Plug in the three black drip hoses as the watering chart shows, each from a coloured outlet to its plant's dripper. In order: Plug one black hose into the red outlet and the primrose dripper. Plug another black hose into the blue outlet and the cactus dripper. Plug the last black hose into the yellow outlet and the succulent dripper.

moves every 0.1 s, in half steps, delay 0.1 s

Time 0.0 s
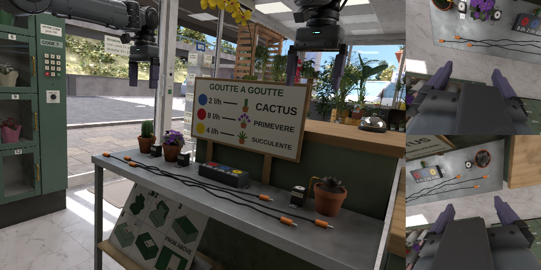C510 R563494410500600500578500438094e508449339 L449504478500600500578500438094e398456403

hold
R495506493503492495500 L497504494500508504500
R488514485505480487494 L488512485500522509494
R478524473505472482500 L482518475498530512500
R475528466503468481489 L479522471498532512486
R470532462499468481500 L478524468498534512500
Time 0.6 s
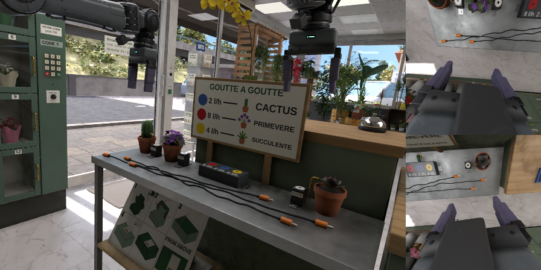C510 R559498405512599504588492454080e503454327 L445508474492600500564505423094e394457403

R467538455497470480492 L476528465497534514478
R464540452496470482500 L472530463499532515500
R461542450492470485492 L470532459500532513492
R461542450490470485500 L470534457497534514500
R461542450488472485492 L472534458497534514492
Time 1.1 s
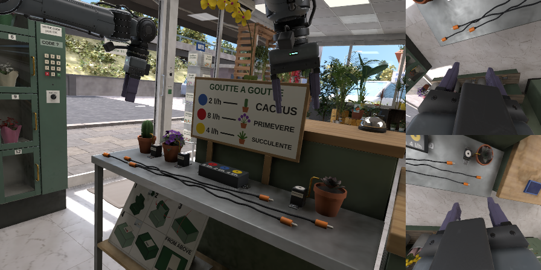C510 R549509392527596504595474482064e504456304 L438516463478598503535511407064e383457400

R461542450485472485500 L471536460498534512500
R460544447483472489492 L470536459498534512492
R462544448480472492500 L469536461499534515500
R463544449479472493492 L470536462499532515493
R465542450479472493500 L471536465498532512500
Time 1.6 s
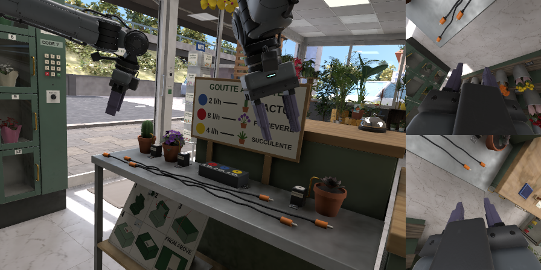C510 R538521378537593496592463513040e516450291 L430526452467594511502512401041e372456400

R464542447476474494493 L471536465498532512493
R467542451474474498500 L471534469498530512500
R468542454473474499495 L474532473498530512494
R470540455473474499500 L476532476498530512500
R473538457474476502500 L479532480499528511500
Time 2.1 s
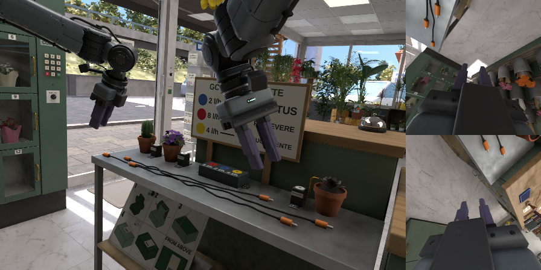C510 R529533364543589485584467544028e522448291 L422536444461590520471509405028e364453405

R478536461473476504500 L481528485499526511500
R480534465472476506500 L480526487497526510500
R486530470474476507500 L484522492497526510500
R492528473473476508500 L487520495499526511500
R498524478472476510500 L488518501499524511500
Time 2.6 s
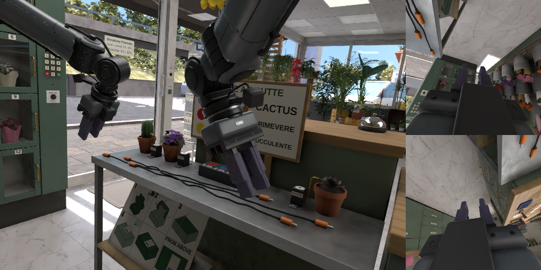C510 R525542354543586472572486568028e519450294 L417542441458586530447504415028e363450413

R499522484474478511500 L488516505499522511500
R501514489482484509500 L494512503499516506500
L497506501499508502500
hold
R500500500500500500500
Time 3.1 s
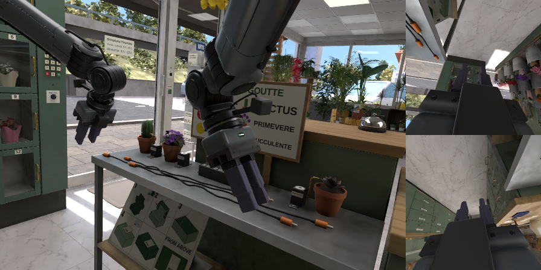C510 R525545352542584466563500577028e516451296 L416545441458584534437500422028e364449416

hold
hold
hold
L503500499
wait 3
B501500500
B508502500
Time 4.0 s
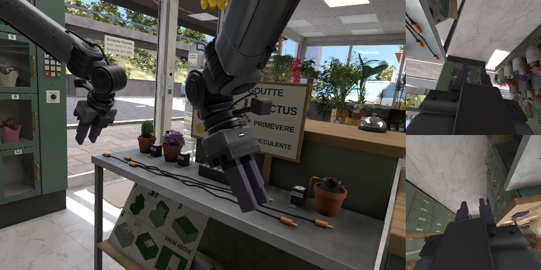C510 R525545352542584466563500577028e516451296 L416545441458584534438500422028e364449416

B520505500
L502498505 B534508500
B545510500
B553512501
B557513501
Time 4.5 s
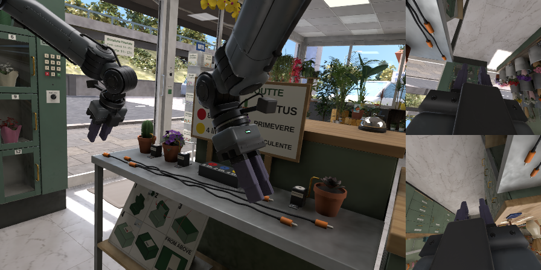C510 R532545367542584466563500578028e525451314 L423545456458584534438500422028e373449434

B559514500
B557513500
B552512501
B543510501
B533507500
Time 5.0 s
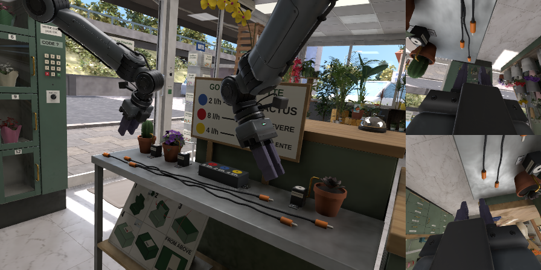C510 R546545396542584466563500578028e538451342 L437545485458584534438500422028e386449461

B520504500
hold
hold
hold
hold
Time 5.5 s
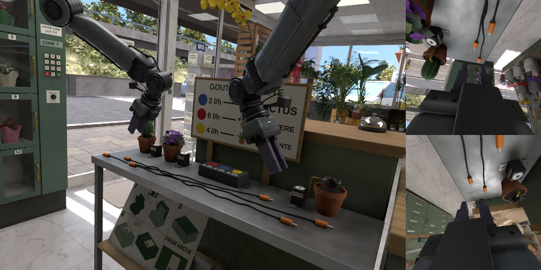C510 R548545402542584466563500578028e540451346 L439545491457584534438500422028e388449466

hold
hold
hold
R500506500 L500506500
R500520500e500518500 L500520500e500518500
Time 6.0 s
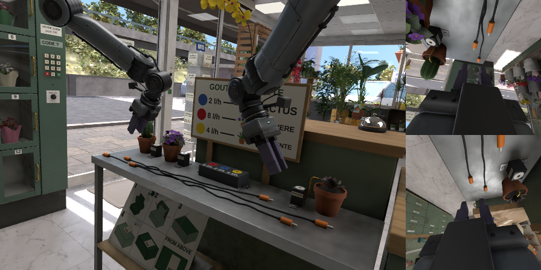C510 R549546402542584466563500578028e540451346 L439546491458584534438500422028e388449466

R500534500e500536500 L500536500e500536500
R498546499e499544502 L499546497e502544501
R500548500e500542504 L500548500e504542502
R502546501e501542503 L500546500e502542501
R500540500e501542498 L500540500e498542499
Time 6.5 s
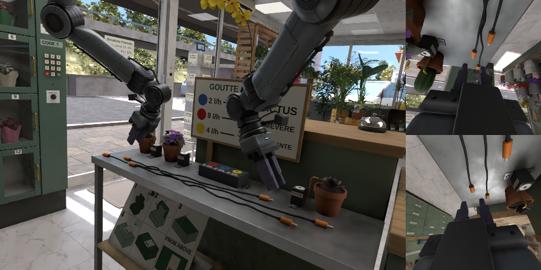C510 R549557402542584466563500578028e540462347 L439558491458584534438500422028e389460466

R498528499e499540493 L500528500e492540498
Re499522493
hold
hold
hold
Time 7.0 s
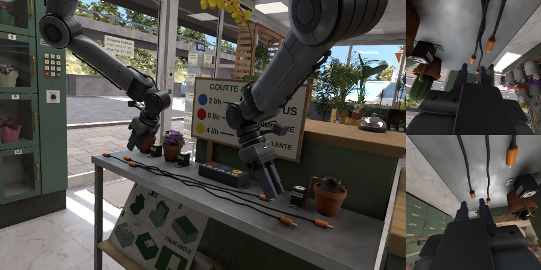C510 R549561402542584466563500578028e540467346 L439561491458584534438500422028e388465466

hold
R508518493 L494512508500500500496
R515534485 L485524515500502500500
R518538482 L482530518
R516534483500502500500 L483530516500502500500
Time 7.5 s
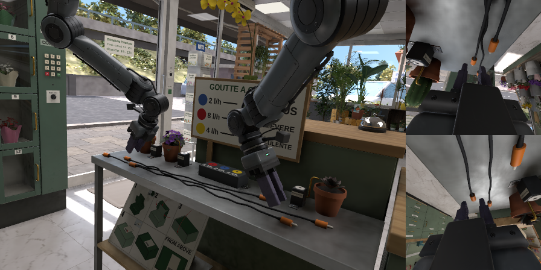C510 R551567400542584466563500578028e542467348 L437565494458584534437500422024e389465468

R515530485 L484528514
R513526489 L485526510
R511522492 L489522508
R508516493 L494516508
R505510496 L497508505
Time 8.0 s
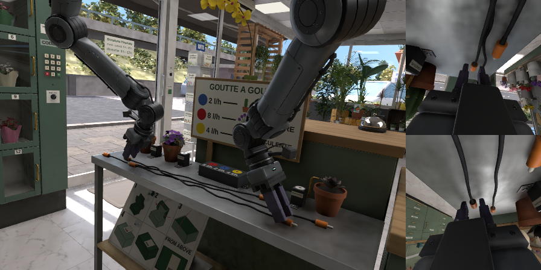C510 R555573397542584465564500577028e542467350 L433572497458584535437500423024e391465469

R501508498 L501504503
L502506501
L502508501
L499508502
L499506502
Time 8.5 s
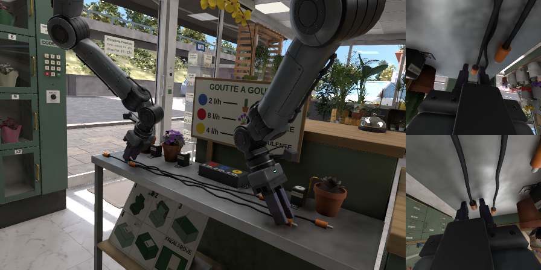C510 R555574396542584465564500577028e542467350 L434574497458584535437500423024e392465469

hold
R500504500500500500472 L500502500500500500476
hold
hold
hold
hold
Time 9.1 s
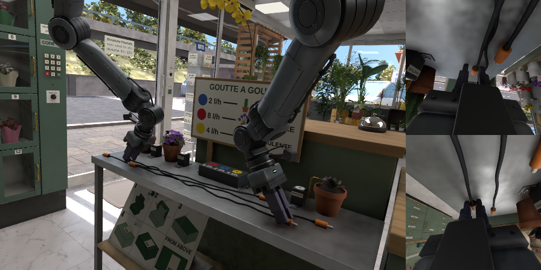C510 R555574397542584465564500577014e542467350 L434574497458584535437500423016e393465469

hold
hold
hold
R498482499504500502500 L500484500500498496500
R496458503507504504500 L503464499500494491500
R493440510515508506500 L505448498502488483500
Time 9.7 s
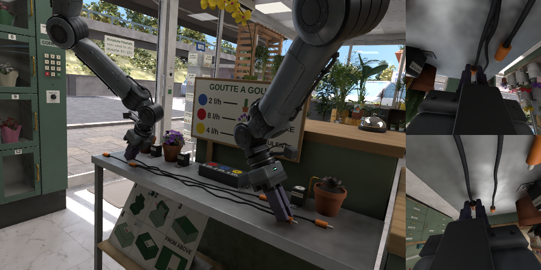C510 R554569397540585467565499576014e543466346 L434570497460585534438502421014e388464469

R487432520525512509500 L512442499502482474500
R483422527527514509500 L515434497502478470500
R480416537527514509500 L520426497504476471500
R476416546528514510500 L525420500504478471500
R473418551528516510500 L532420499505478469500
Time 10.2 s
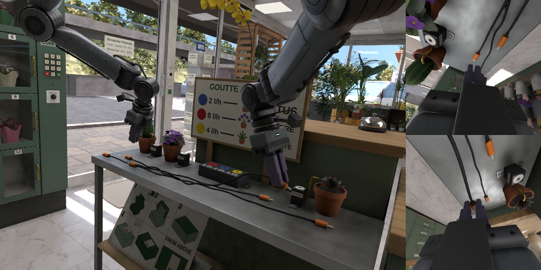C510 R549548406529595485574487566014e535465330 L439551496478593530458519411000e372461461

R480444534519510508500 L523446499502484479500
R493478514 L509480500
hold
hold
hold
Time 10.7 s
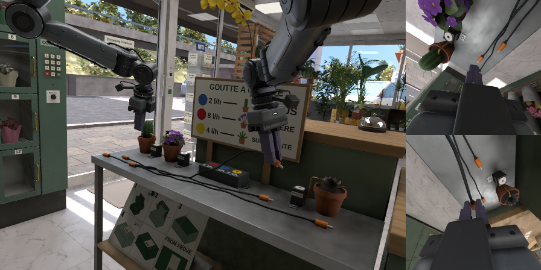C510 R547541410525596492577485562014e530466328 L442544496485594530466523409000e370461456

L500500500
hold
L501502498499502502510
L501514489499508511508
L500528479499514520516
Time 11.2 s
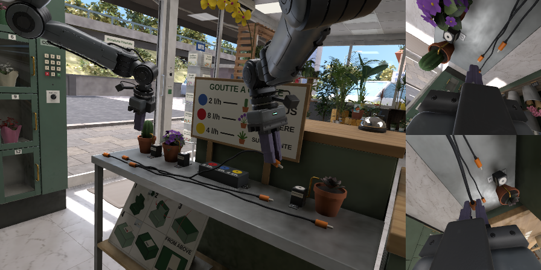C510 R547541410525596492577485562014e530466328 L442545495482594530463521410000e371461457

L497538480498518526500
L492544485497518528516
L487546491498518526500
L483544498496518525518
L482538504496518525500
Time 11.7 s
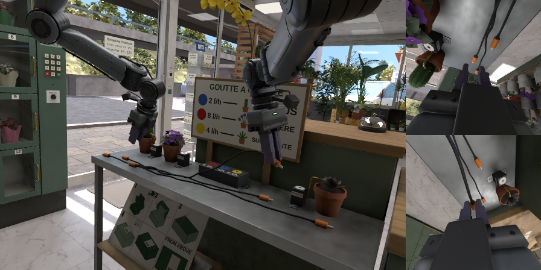C510 R547541410525596492577485562014e530466328 L439557492465588532444508417028e381463465

L485528508497518523500
L490516506499510515500
hold
L500500500500500500500
hold
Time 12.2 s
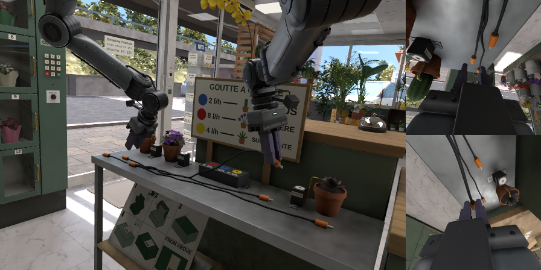C510 R547541410525596492577485562014e530466328 L437561493458584534437500422028e387464467

hold
hold
L494516508
L484532517
L484536518
L484534517
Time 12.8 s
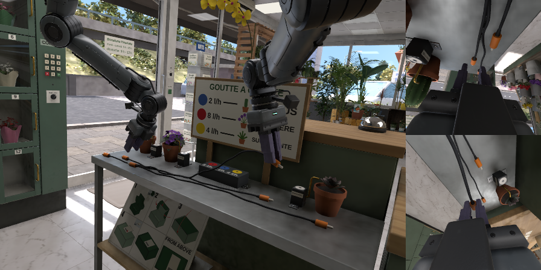C510 R547541410525596492577485562014e530466328 L435565496458584534437500422028e388464469

L486530513
L485526510
L488522510
L492516507
L495510504
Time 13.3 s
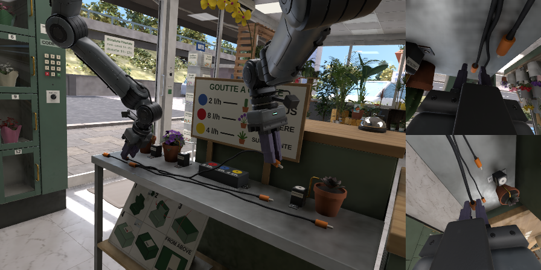C510 R547541410525596492577485562014e530466328 L431573499458584534437500422028e391464470

L499508502
L500504500
hold
L500500500500500500472
hold
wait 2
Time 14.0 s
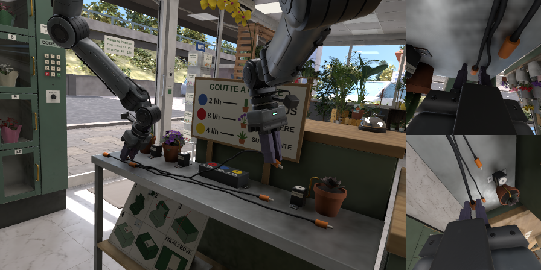C510 R547541410525596492577485562014e530466328 L431574499458584534437500422024e391464470

hold
hold
hold
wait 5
R496482507504502502500 L500480500500498496500
R493464514507504504500 L503458499501494489500
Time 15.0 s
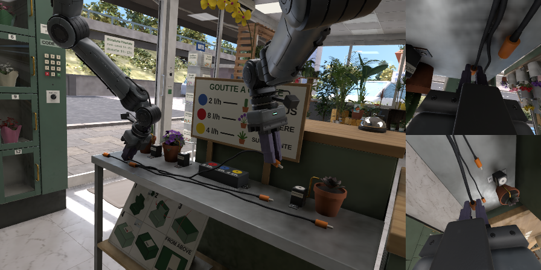C510 R547539411525597493578484561014e528466328 L431572499459584534438501422015e389464470

R483458523513506505500 L504446500500486482500
R481458531518510505500 L513440498502480474500
R481454540519512508500 L520432497504478471500
R475450548520510508500 L522426498504478471500
R469450554521510507500 L526422498504478471500
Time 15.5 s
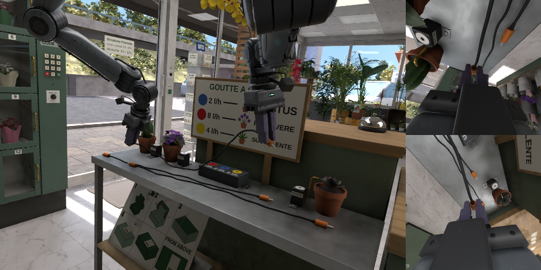C510 R541527420518598507584481551014e515469329 L435554499474592530454516413015e373460464

R470450557521512507500 L534422495502478470500
R469452558520512508500 L539422495502478470500
R467456559520510508500 L539422495504478471500
R466458561521510507500 L543424496504478471500
R466460564523510508500 L548426496502478470500
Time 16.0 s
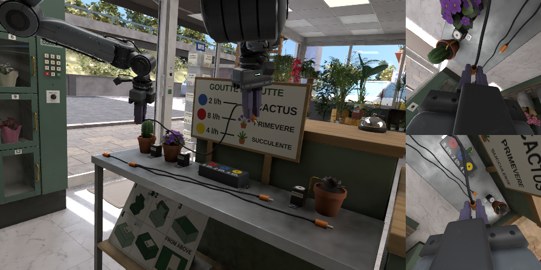C510 R532514436513596524590478538014e509471335 L445533498495595530479528406015e368461448

R466464565522510509500 L552428496502478470500
R462470568520512508500 L555430495504478471500
R461476570520512508500 L559432495505478469500
R465484570520510508500 L564434495503478468500
R461502570522510509500 L567442492502478470500
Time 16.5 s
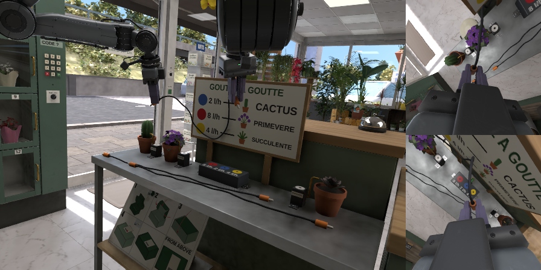C510 R522507455509591541595479524014e515473344 L460514496515593534509533406015e372465437

R464518569523510508500 L575450494504480471500
R471536559523510508500 L582474494505480469500
R473552547522510509500 L581504493503478468500
R481566533522510509500 L562542494501478469500e508468613
R490570524521512507500 L543568496502480470500e518486557
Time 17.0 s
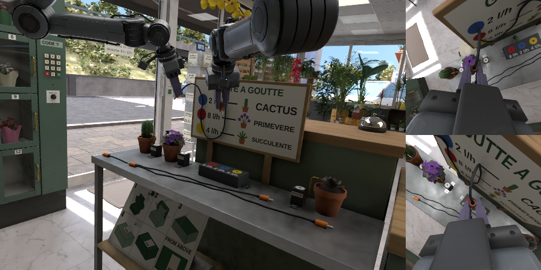C510 R514518470508581559598484510014e528472349 L481510495533585542537529412015e372459465

R495574513521512507500 L525580495502480470500e518502518
R494574511520510508500 L514580503504478471500
R495576509520510508500 L512582502505478469500
R499574506521512507500 L510584498505478469500
R499568502523512508500 L504580500504478471500
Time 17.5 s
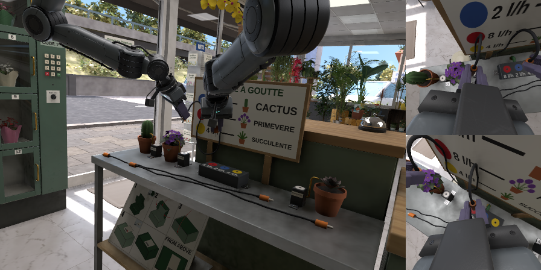C510 R513538474509569572599490496014e523473349 L486532495546571553561518423015e378463462

R499562502522510509500 L504574502504480471500
R502554501520510508500 L502564501502480470500
R504546502519510508500 L502554501501480471500
R502540501515508506500 L500546500502484479500
R500532500510506503500 L500536500502490488500
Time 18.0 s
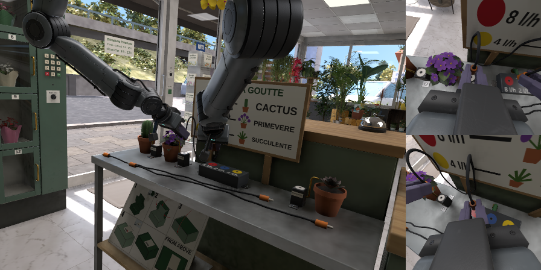C510 R513552474512555583599499486014e516474353 L487549495552557564577501436015e386470450

R500518500 L499520502501496494500
L499506502
hold
hold
R501510498 L500510500
R501518498501500503500 L500520500498500499500
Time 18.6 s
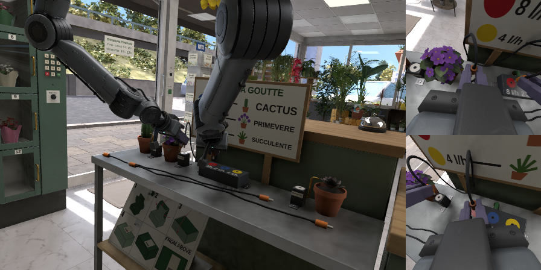C510 R513554474513553584599500485014e515474355 L486552495553555565578499437015e388471449

R502518501 L500520500
R502516501 L500516500
R500514500 L501516498
R499514497 L499514497
R499514497 L499514497e509500505
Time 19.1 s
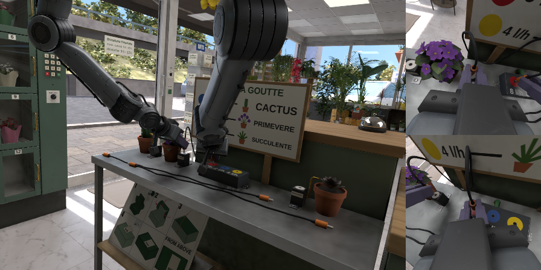C510 R514559474512553584599501485014e514475357 L486557495553555565578498437015e391471448

R500516496498500499500 L496516498
R499520493 L496518495
R499522493 L494520495
R500524491 L494522495
R500526491 L494524495
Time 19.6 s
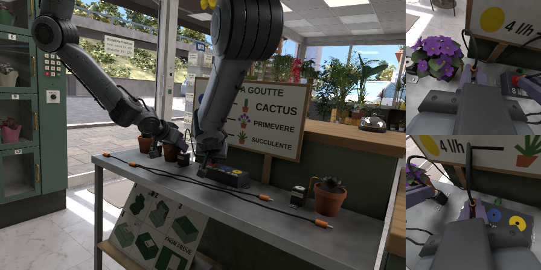C510 R513561474512552585599501485014e513474359 L486559495554553565578498438015e393472447

L494520495
R500516491 L496516495
R500508496 L497508496
R501500498 L500500500
R501498498 L500498500
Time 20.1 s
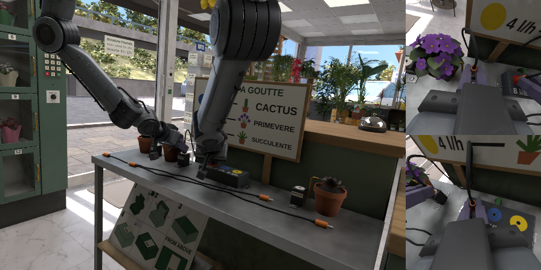C510 R513562475512552584599501485014e513475359 L487560495553554565578498438015e393472448

hold
hold
R501498498500500500510 L500498500500500500510
R501498498500500500507 L500498500500500500506
hold
hold
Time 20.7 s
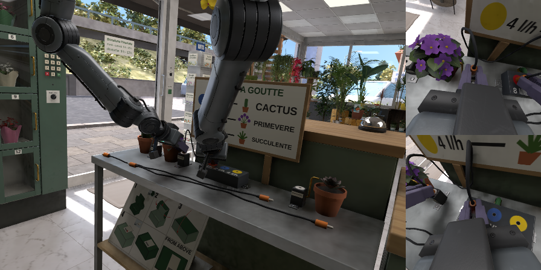C510 R514562475512553584599501485022e513475360 L487559495553555564578498437021e393472448

hold
hold
R498498495496498498500 L495496493499502502500
R498492483493496496500 L485488481499504506500
R495490475488492493500 L477484474497510514500
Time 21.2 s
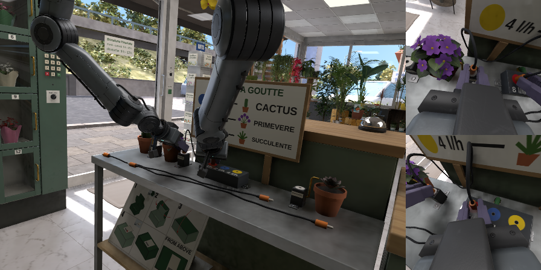C510 R513561473512555582599499487021e514474357 L485558494553557563577500436021e390471448

R495492475481486490500 L475484474496516525500
R496490478475484487500 L475484478496520529500
R500490475473484486500 L473486479496522529500
R498492470471482487500 L464486479496520529500
R501488469471482487500 L457486479495520531500
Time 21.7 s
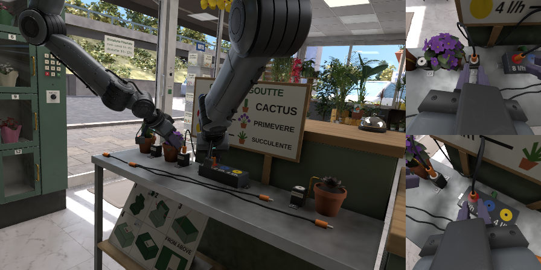C510 R512558465508572569599486503021e521473350 L477554487546572552563515423021e379466455

R502486467473482486500e533492488 L454488485495522531500
R503488465473482486500e532492490 L450490492494522529500
R508490463473484488500e529492493 L446494494494520529500
R512488464473484488500 L445496501495520531500
R518490462473482486500 L446498503495520531503
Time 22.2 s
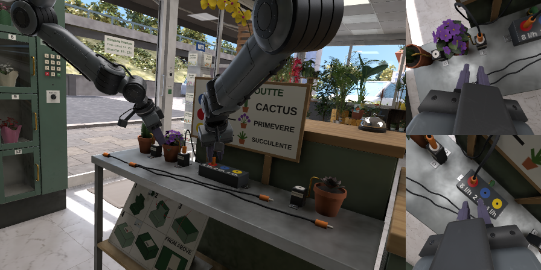C510 R514554455508586550594477524021e530471347 L463551484532586540540526412021e369458463

R522492462473482486500 L445500510496520529500e479472532
R524494463473484488503 L444502511496520529500
R528496467473484488500 L446504512495520531500
R532500469473482486500 L446506512493520530504
R534504470473482486500 L447506515493520530500
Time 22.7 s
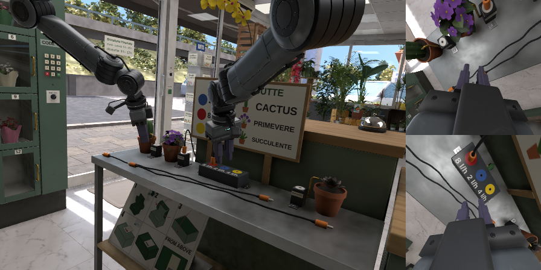C510 R521553445514595529585474546024e535469347 L448552487513594532514530406024e364451470

R535506473471484487500 L444508516495520531500
R535506476471484487500 L446510517495520531500
R534508477473484486500 L447512519495520531500
R534510477473482486503 L450512519493520530500
R533510481473482486500 L452512518493522530504
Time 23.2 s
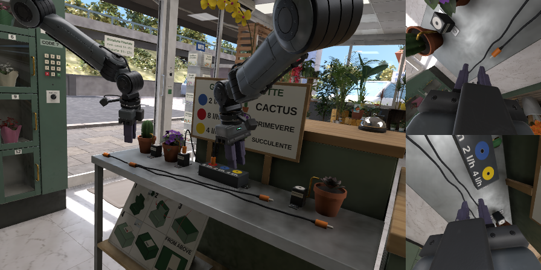C510 R531555438523597506573478565024e537469353 L433554492491596526487525404025e365451470

R529512484473484486500 L454512519496522529500
R526512484473484488500 L458514519496520529500
R524512485471484487500 L461514518495520531500
R523512487472482485500 L467512516495520531500
R519512490473482486500 L470512514495520531500
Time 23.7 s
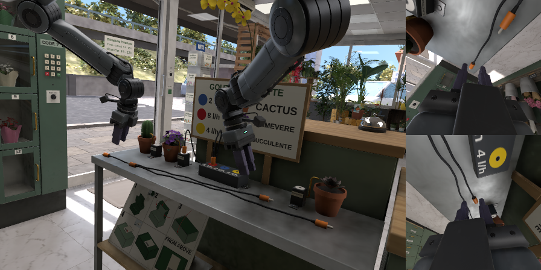C510 R538558434537592486558489580027e537469363 L422558497469592526462513409029e371455471

R519512490473484486500 L474514511495520531500
R514510491473484486500 L479514509496520529500
R510506494481486490500 L485510508497516523500
R505504498490494497500
R501502498
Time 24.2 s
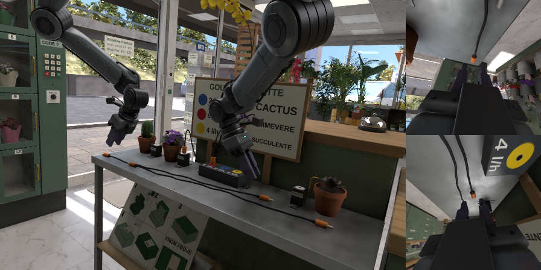C510 R542561432548584474547500588027e537469373 L417561499454584529447500415029e378459472

R498500499500500500500
hold
R502500501
R505508498 L496508503
R513524493 L489524508
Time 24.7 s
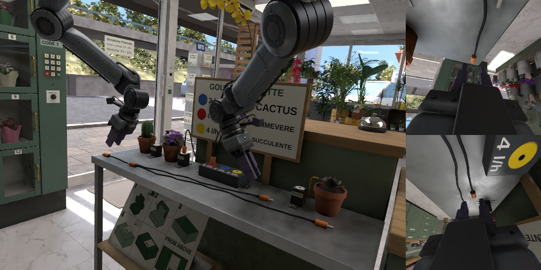C510 R542561432548584474547500588027e537468373 L417561499454584529447500415029e378459472

R520534488 L483534511
R522536489 L483536511500498500500
R519534490 L484534510
R516528490 L485530508
R514524491 L486524509
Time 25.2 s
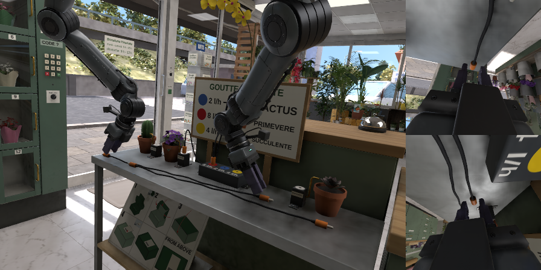C510 R547571429548584474547500588027e537468376 L412571502453584528448500415029e382458476

R510518494 L489518508
R508512497 L494512503
R504508497 L497508501
R501506498 L499506502
hold
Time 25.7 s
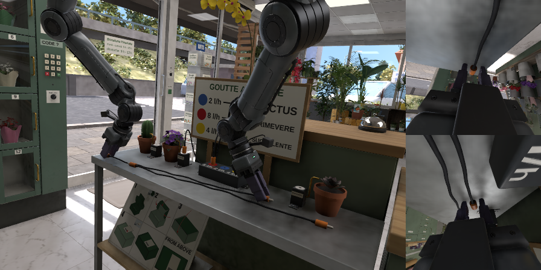C510 R549574428548584474547500588027e537467377 L410574503454584528448500415028e383458476

hold
R500502500500500500473 L498502499500500500472
hold
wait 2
L497502501
hold
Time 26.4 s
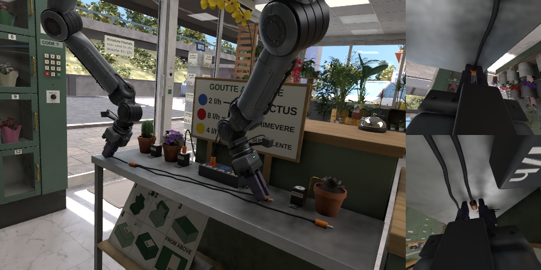C510 R549574428548584474548500588015e537468377 L411574503454584528448500415014e383458476

R500502500
hold
hold
R497482501504504502500 L500480500500496496500
R496460503511508506500 L502458501501492489500
R495446504519512508500 L506444501504486480500
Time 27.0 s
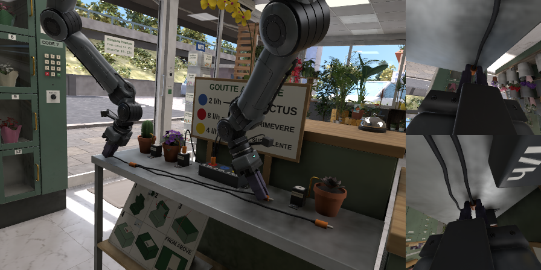C510 R548571429546585475549499587014e539468372 L411571503455585528450501414014e378457476

R494438508526516511500 L512438502506480471500
R489430512527520512500 L516428504507478470500e437460499
R488422519527520512500 L521420507505480469500
R486418522529520513500 L527416509505480469500
R483418523529520513500 L529418509505478469500
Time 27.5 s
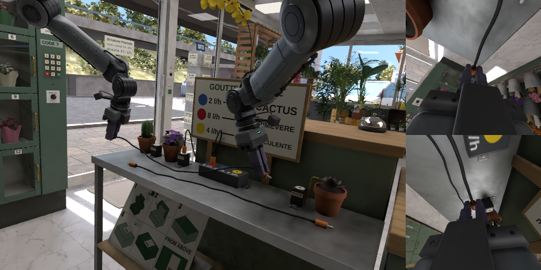C510 R546552432534594491563485576014e539469353 L415551504475593526468517407014e362446475

R482418526530520511500 L534418509505478469500
R479418532530520511500 L536418512505478469500
R478420534529520513500 L540420514505478469500
R475420534529520513500 L543422513506478467500
R472422540527520512500 L546422515506478467500
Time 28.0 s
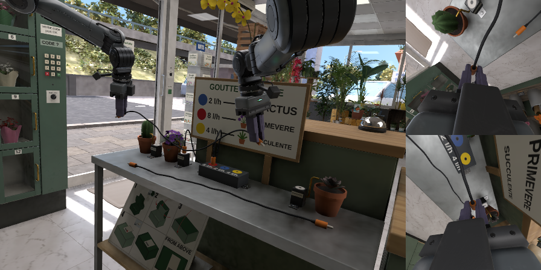C510 R540530440522597512579475557014e527471344 L425529507497596528495528404014e352436475

R470424543527520512500 L550424517505480469500
R468430549530518511500 L557428521505480469500
R463438553530518511500 L563434522506480467500
R458460559529520513500 L571452524506478467500
R455490564531520514500 L576476527505478469500
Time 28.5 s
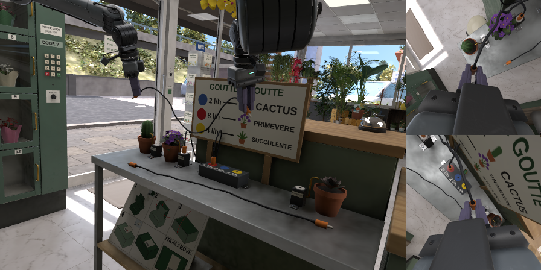C510 R531511453515592535590472533014e521473345 L440509512520592535523530408014e351433476

R466530552529518513500 L569518523506480467500e512556447
R479564536529518513500 L550556517506480467500e506556429
R485582519529518513500e526490484 L527578509508478468500
R493584514532520512500 L515584510508478468500
R495584509532520512500 L507586508508480468500
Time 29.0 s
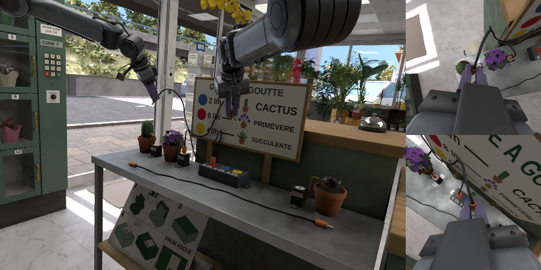C510 R524524464513581557597478509014e532470344 L455520518538581545550523416014e354447461

R499586506529518513500 L504586505508480468500
R500582504529518513500 L504582502507478470500
R503574504530520511500 L502578501507478470500
R501564503530520511500 L500568500507478470500
R501554503527518512500 L499558502507480470500
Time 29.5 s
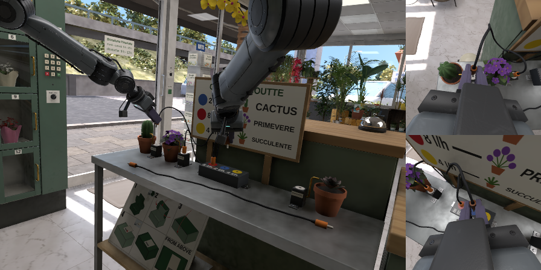C510 R523545467516564575599491487014e522472344 L456542519549564558571509430014e364460446

R500546500519514510500 L500548500505484478500
R501538498512510507500 L500538500503490486500
R500522500 L500522500
R500508500
R502500501500500500500 L500500500500500500500
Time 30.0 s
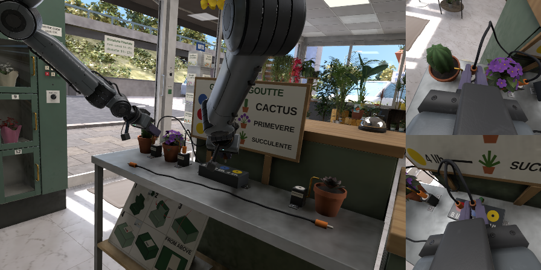C510 R523554467520555581597500477014e517474348 L456551520552554566578500438014e372464442

hold
R500502500 L498502499
R500510500 L500510500
R501518498 L500518500
R501518498 L501518498
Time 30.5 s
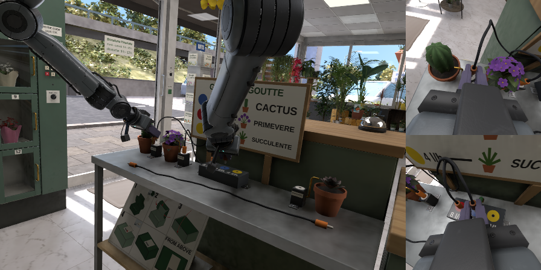C510 R523556467520555581597500477014e516474349 L456553520552554566578500438014e373465442

R498516499502500501500 L500516500
R498516499 L500514500
R500514500 L500514500
R501512498 L499514497
R500516496 L497516496
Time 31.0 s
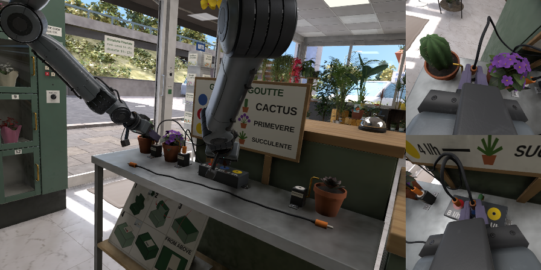C510 R523560467519554582597501477014e515474351 L456557519553554566578500438014e375466442

R500520496498500499500 L497518496
R499520493 L496520495497500501500
R499522493 L496524495
R499526493 L494524495
L495518493
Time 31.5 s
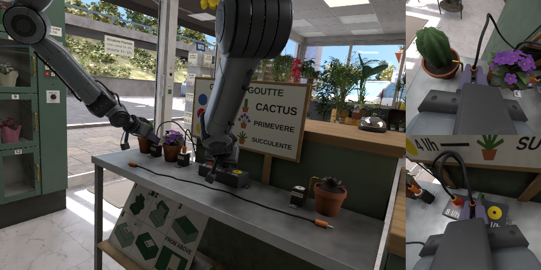C510 R523562467520552583597500477014e514474353 L456559519553552566578499437014e377467442

L496516495
R500508496 L497508496
R501500498 L500500500
R501498498 L500498500
hold
hold
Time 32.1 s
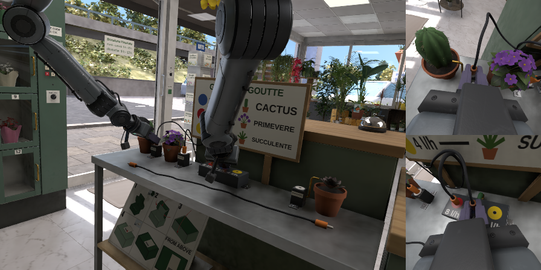C510 R523562467520554582597500477014e515474353 L456559519552555565578500438014e377467442

R501498498500500500510 L500498500500500500510
R501498498500500500507 L500498500500500500507
hold
hold
hold
hold
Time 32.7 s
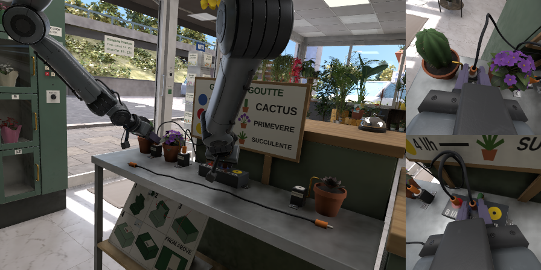C510 R523562466520554582597500477024e515474353 L456559519552555565578500438021e377467442

R497496492498500499500 L496498495501502503500
R494486477495496497500 L490492488499504506500
R493484467487492495500 L485490481497508514500
R494484463480488492500 L484492478495516522500
R497484462474484489500 L486490479495520527500
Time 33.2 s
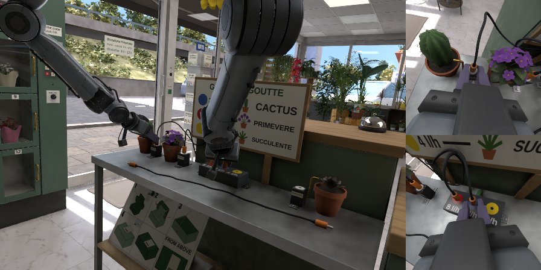C510 R522559461518559578598496481021e518473344 L454557516551560562575505434021e371464443

R499484459472482490500 L485490476495520531500
R505486453472482490500e545484467 L487492473493520530500e468474531
R513486450472484490500 L486490475494520529500
R520486449472484490500 L485488472495520531500
R523490447472482490500 L484488467495520531500
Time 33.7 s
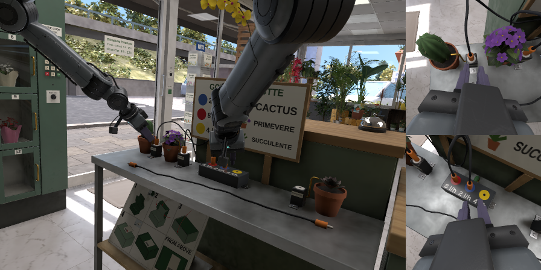C510 R524555449514577563599483500021e529468335 L450554510542576550557520420021e362457450

R530494448472482490500 L488490462493520530500
R532496451472484490500 L491492461493520530500
R536496453472484490500 L495492461494520529500
R539498452472482490500 L496494460494520529500
R540500453472482490503 L501496460495520531503
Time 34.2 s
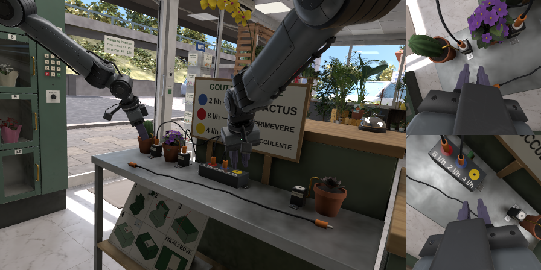C510 R532553434514590542595476521021e539464331 L447552499527588538534528410021e360454455

R541502456472484490500 L504498459495520531500
R544504455472484490500 L505500460493520530500
R544504455472484490500 L507504461493520530500
R545504458472484490500 L509506462493520530500
R546504459472484490500 L511508463493520530500
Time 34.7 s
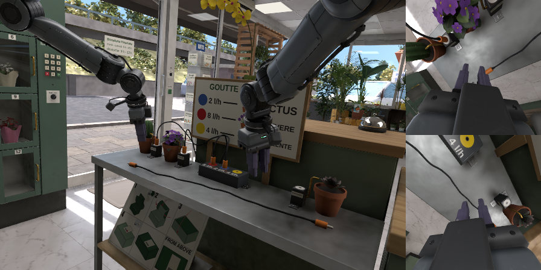C510 R544554422518596520587475543024e544461331 L448552488507595530507529405024e366458457

R546506459472482490503 L511508467495520531503
R546508461472482490500 L511510467495520531500
R545510462472484490500 L509512471494518529500
R544510464472484490500 L507514474494520529500
R541510465470484489500 L505514478495520531500
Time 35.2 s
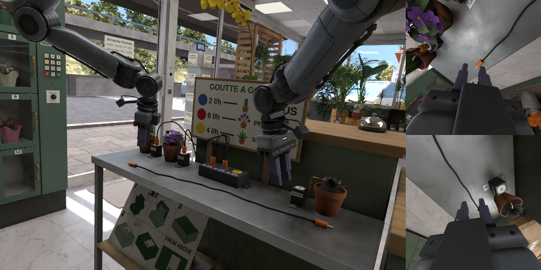C510 R557556411527596497576481562027e547461335 L451555479485595526481522404027e379465458

R538510470470484489500 L506516480495520531500
R534512475472484490500 L501516485493520530500
R529514475472482490500 L497516489493520530500
R526514477472482490500 L493516496495518531500
R523514483473484488500 L491514500495518531500
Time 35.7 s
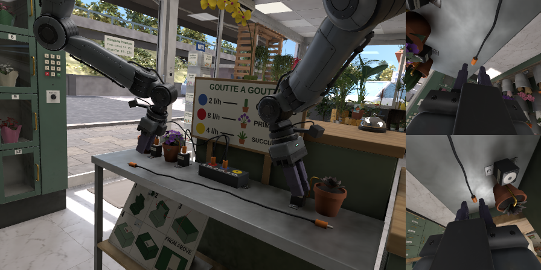C510 R566559403539589477563493577027e550462343 L451559475462589526458508410027e393469458

R516510490478488491500 L492510503495516522500
L496504503497508510500
hold
hold
R500500500
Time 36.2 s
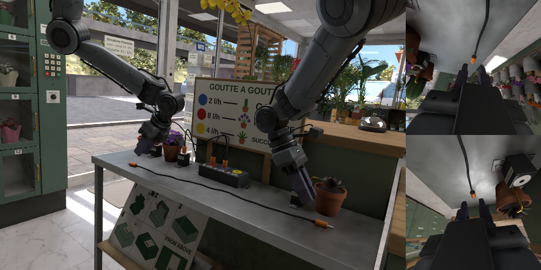C510 R569561401545584469557500582027e550462348 L450561475453584527450500414027e397470458

R505508496 L495508502
R511524488 L487524507
R517534484 L481536510
R517536484 L480536512
R516534486 L481534510500502500500
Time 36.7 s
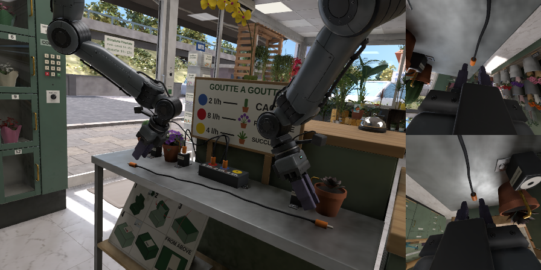C510 R572566399545584469557500582027e552462350 L447566477453584527450500414027e398470459

R514530487 L484530510
R512524490 L486524509
R510518494 L490518506
R507514495 L494512503
R504508497 L497508501
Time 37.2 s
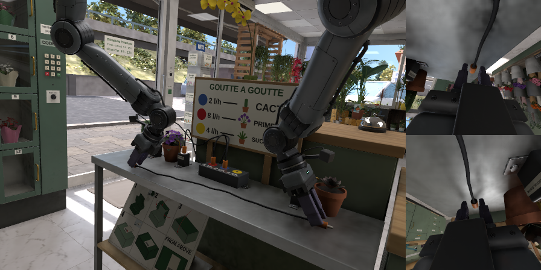C510 R575573396545584469557500582027e553462353 L443573479453584528449500414027e399470461

R501504498 L499506502
hold
hold
R500502500500500500473 L500502500500500500473
hold
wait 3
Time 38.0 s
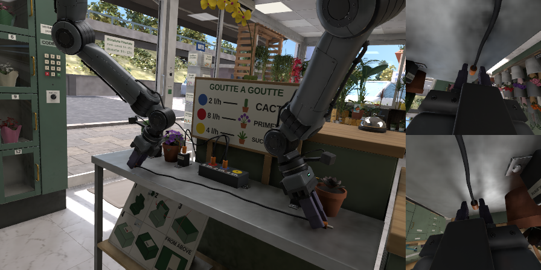C510 R575574396545584469557500582015e553462353 L443574479453584528449500414017e400470461

L497502501
hold
hold
R500488500504502500500 L501480498500498496500
R500472500511506501500 L506458497500496491500
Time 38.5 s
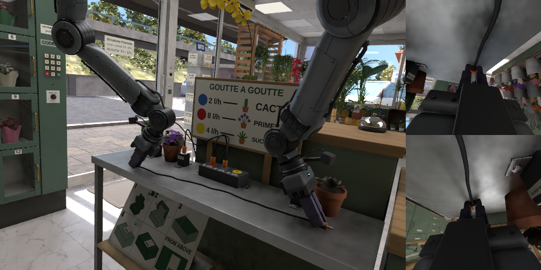C510 R575573396544584470558499582014e553461352 L443572479454585527449501414014e398470461

R499462502519514503500 L514446494498492483500
R499458506525520504500 L526440493497488476500
R497452510529522504500 L536434492499488472500
R496446512531522505500 L546430490499488472500
R498440512529522504500 L555432486499486472500
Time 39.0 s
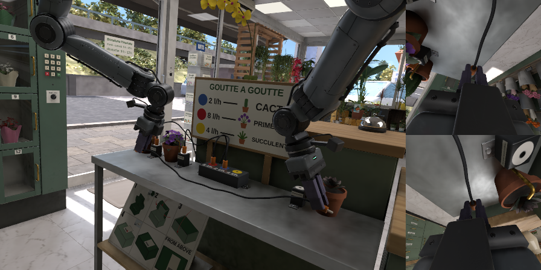C510 R574560398537591484571483568014e554457336 L451555477471593522459509409014e385468455

R498436517529522504500 L562434485497486471500
R499436520529522504500 L567436485498488470500
R499436520531522505500 L569438484500488470500
R497436523531522505500e496482460 L572442484499488472500
R499436524529522504500 L576446481497488471500
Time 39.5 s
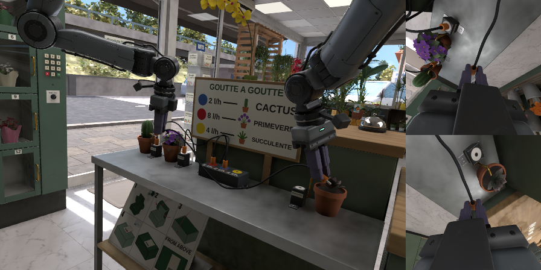C510 R574542403532595504584470545014e552452322 L469538473495598518474516405014e384470446

R499436527529522504500 L578448480497488471500
R496438529531522505500 L577450482497486471500
R497438532531522505500 L582454482498486470500
R497438535529524504500 L583458480500488470500
R496440538529524504500 L584462481499488472500
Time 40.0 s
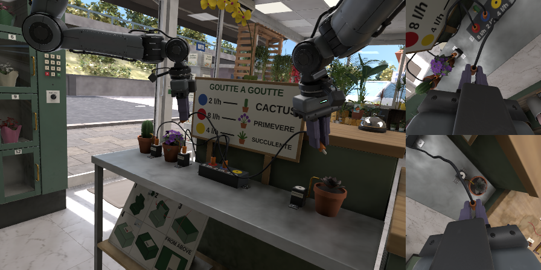C510 R573525411531592524592465516014e550449315 L491525467520596517491519402014e391472445

R495448545531522505500 L586466482497488471500
R495476547532520503500 L589474477498488470500
R497508548532522503500 L591482478498488470500
R497538537531522505500 L589498481497488471500
R500558522529522504500 L587514480497488471500
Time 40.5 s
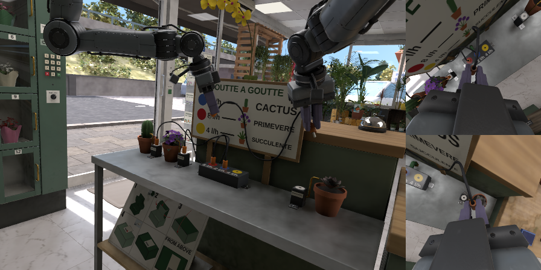C510 R572522423533584543594470486014e545451313 L516519462543588519508517402014e401472453

R502566510530522502500 L576536481498488470500
R501566507530522502500 L561556487498488470500
R501564503530522502500 L543572491498488470500
R501562503530522502500 L530580495498488470500
R499556502530522502500 L517580498498488470500
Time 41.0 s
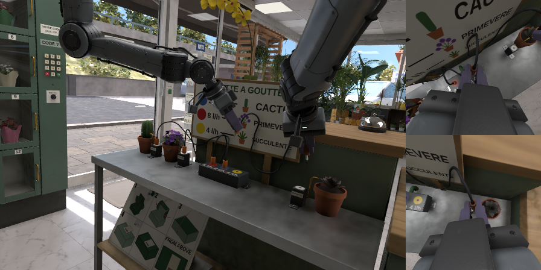C510 R573539426542571557589481459014e533459316 L531534459564573523524510403014e409473452

R501548503531522505500 L507576499499486472500
R502542501531522505500 L504566500499486472500
R504536502529522504500 L502558501499488472500
R502532501521516502500 L499550502498492478500
R500526500512510502500 L497540501498494487500
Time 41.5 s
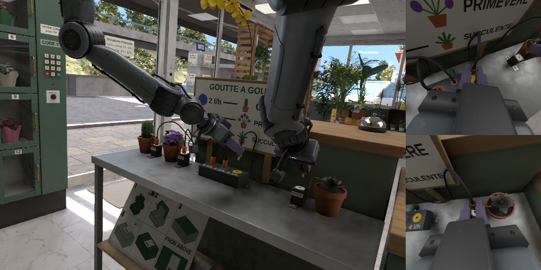C510 R573550426551556565580498439014e521465322 L533551459577556530536501407014e414474444

R502514501 L500522500
L500508500500500500500
L500500500
hold
R498502499 L498502499
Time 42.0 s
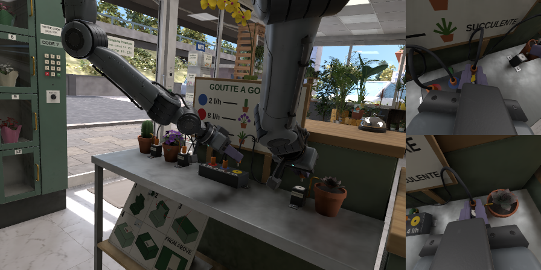C510 R573551426552555566578500438014e520466324 L533554459578555531537500407014e416474443

R498508499 L500510500
R498516499 L500516500
R500518500 L500518500
R500516500 L500518500
R500514500 L500516500
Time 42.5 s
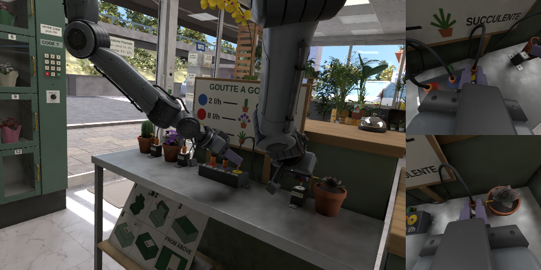C510 R573555426552555566578500438014e520467326 L533558459578554531536500407014e418474442

R498514499 L498514499
R498514499 L498514499
R497516496 L496516500
R496518495 L494518499
R497522494 L492520498
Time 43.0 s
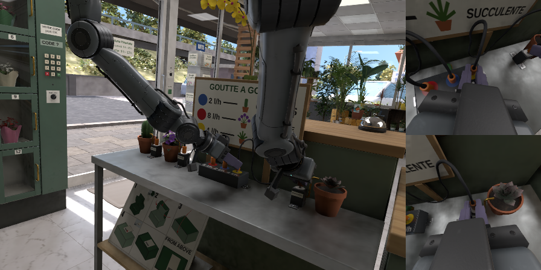C510 R573558426552553566578500438014e519468328 L533560459579553531536500407014e421474441

R497524494 L492524498
R495524493 L492526498
R495518493
R497516494
R497508496 L496508500
R500500500 L498500499
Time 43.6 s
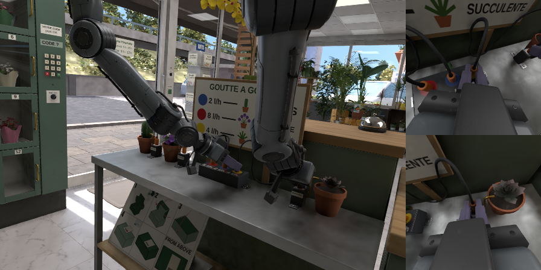C510 R573559426553553567578500438014e519469329 L533562459579553531536500407014e422474440

R500498500 L500498500
hold
hold
R500498500500500500510 L500498500500500500510
R500498500500500500507 L500498500500500500507
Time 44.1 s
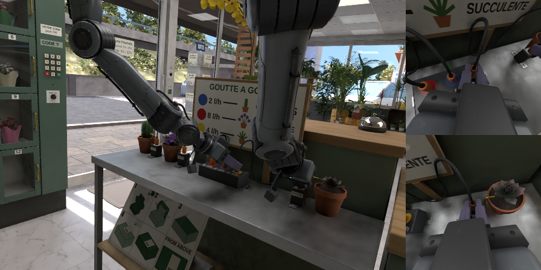C510 R573559426552555566578500438014e519469329 L533562459578555531536500407014e422474441

hold
hold
R493494492 L488496496
R484482478 L473482491
R473468465e494478452 L459468483
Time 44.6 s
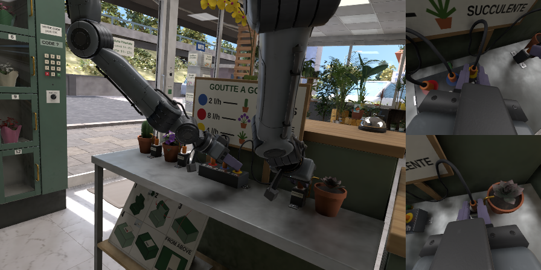C510 R572557424552555566578500438021e519467326 L531559458578555531537500407021e417474441

R466456457e493470440 L449458480
R463444454501500498516e491464432 L446444478498500499516
R462434453 L442432476
R462428455502500501536 L446428478501500498536
R468428458 L453428482e432484509
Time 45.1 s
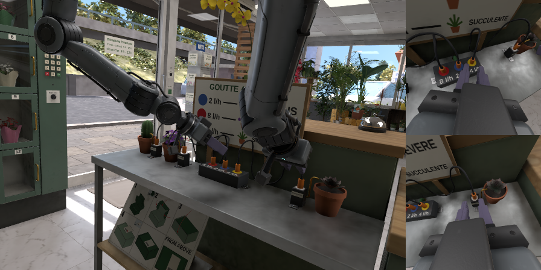C510 R561541412552555566578500438040e516457307 L516543452578555530536499407022e394473442

R475434466501500498520 L462434487501500498538e444484511
R479444475 L470444489e456486506
R486462484 L479462493e472492501
R496482491 L493484496e489496499
R501496498500500500500 L500496500
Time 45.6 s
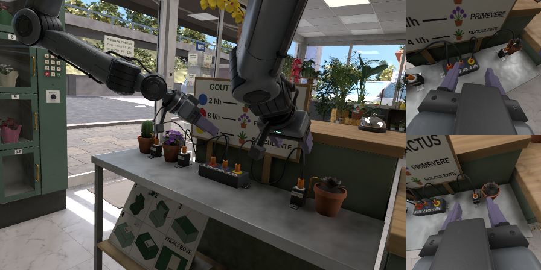C510 R556528406552554566578500438060e516448297 L508531449578554530536499407060e384469444

L502498501
hold
hold
hold
hold
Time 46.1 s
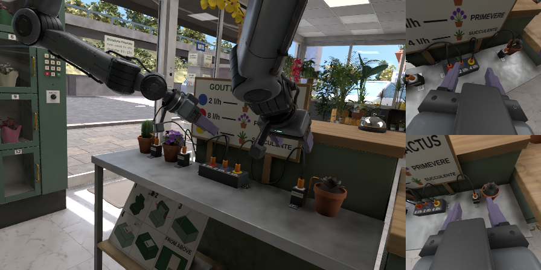C510 R557528406552554566578500438060e516448298 L509531449578554530536499407060e384469444

hold
hold
hold
hold
hold
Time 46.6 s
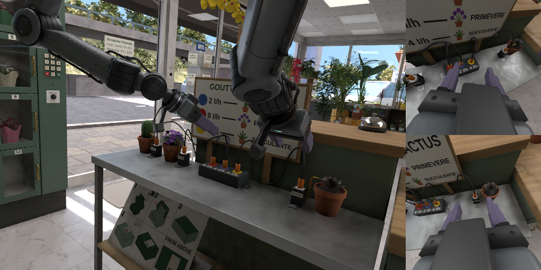C510 R557528406552554566578500438060e516448298 L509531449578554530536499407060e384469444

done
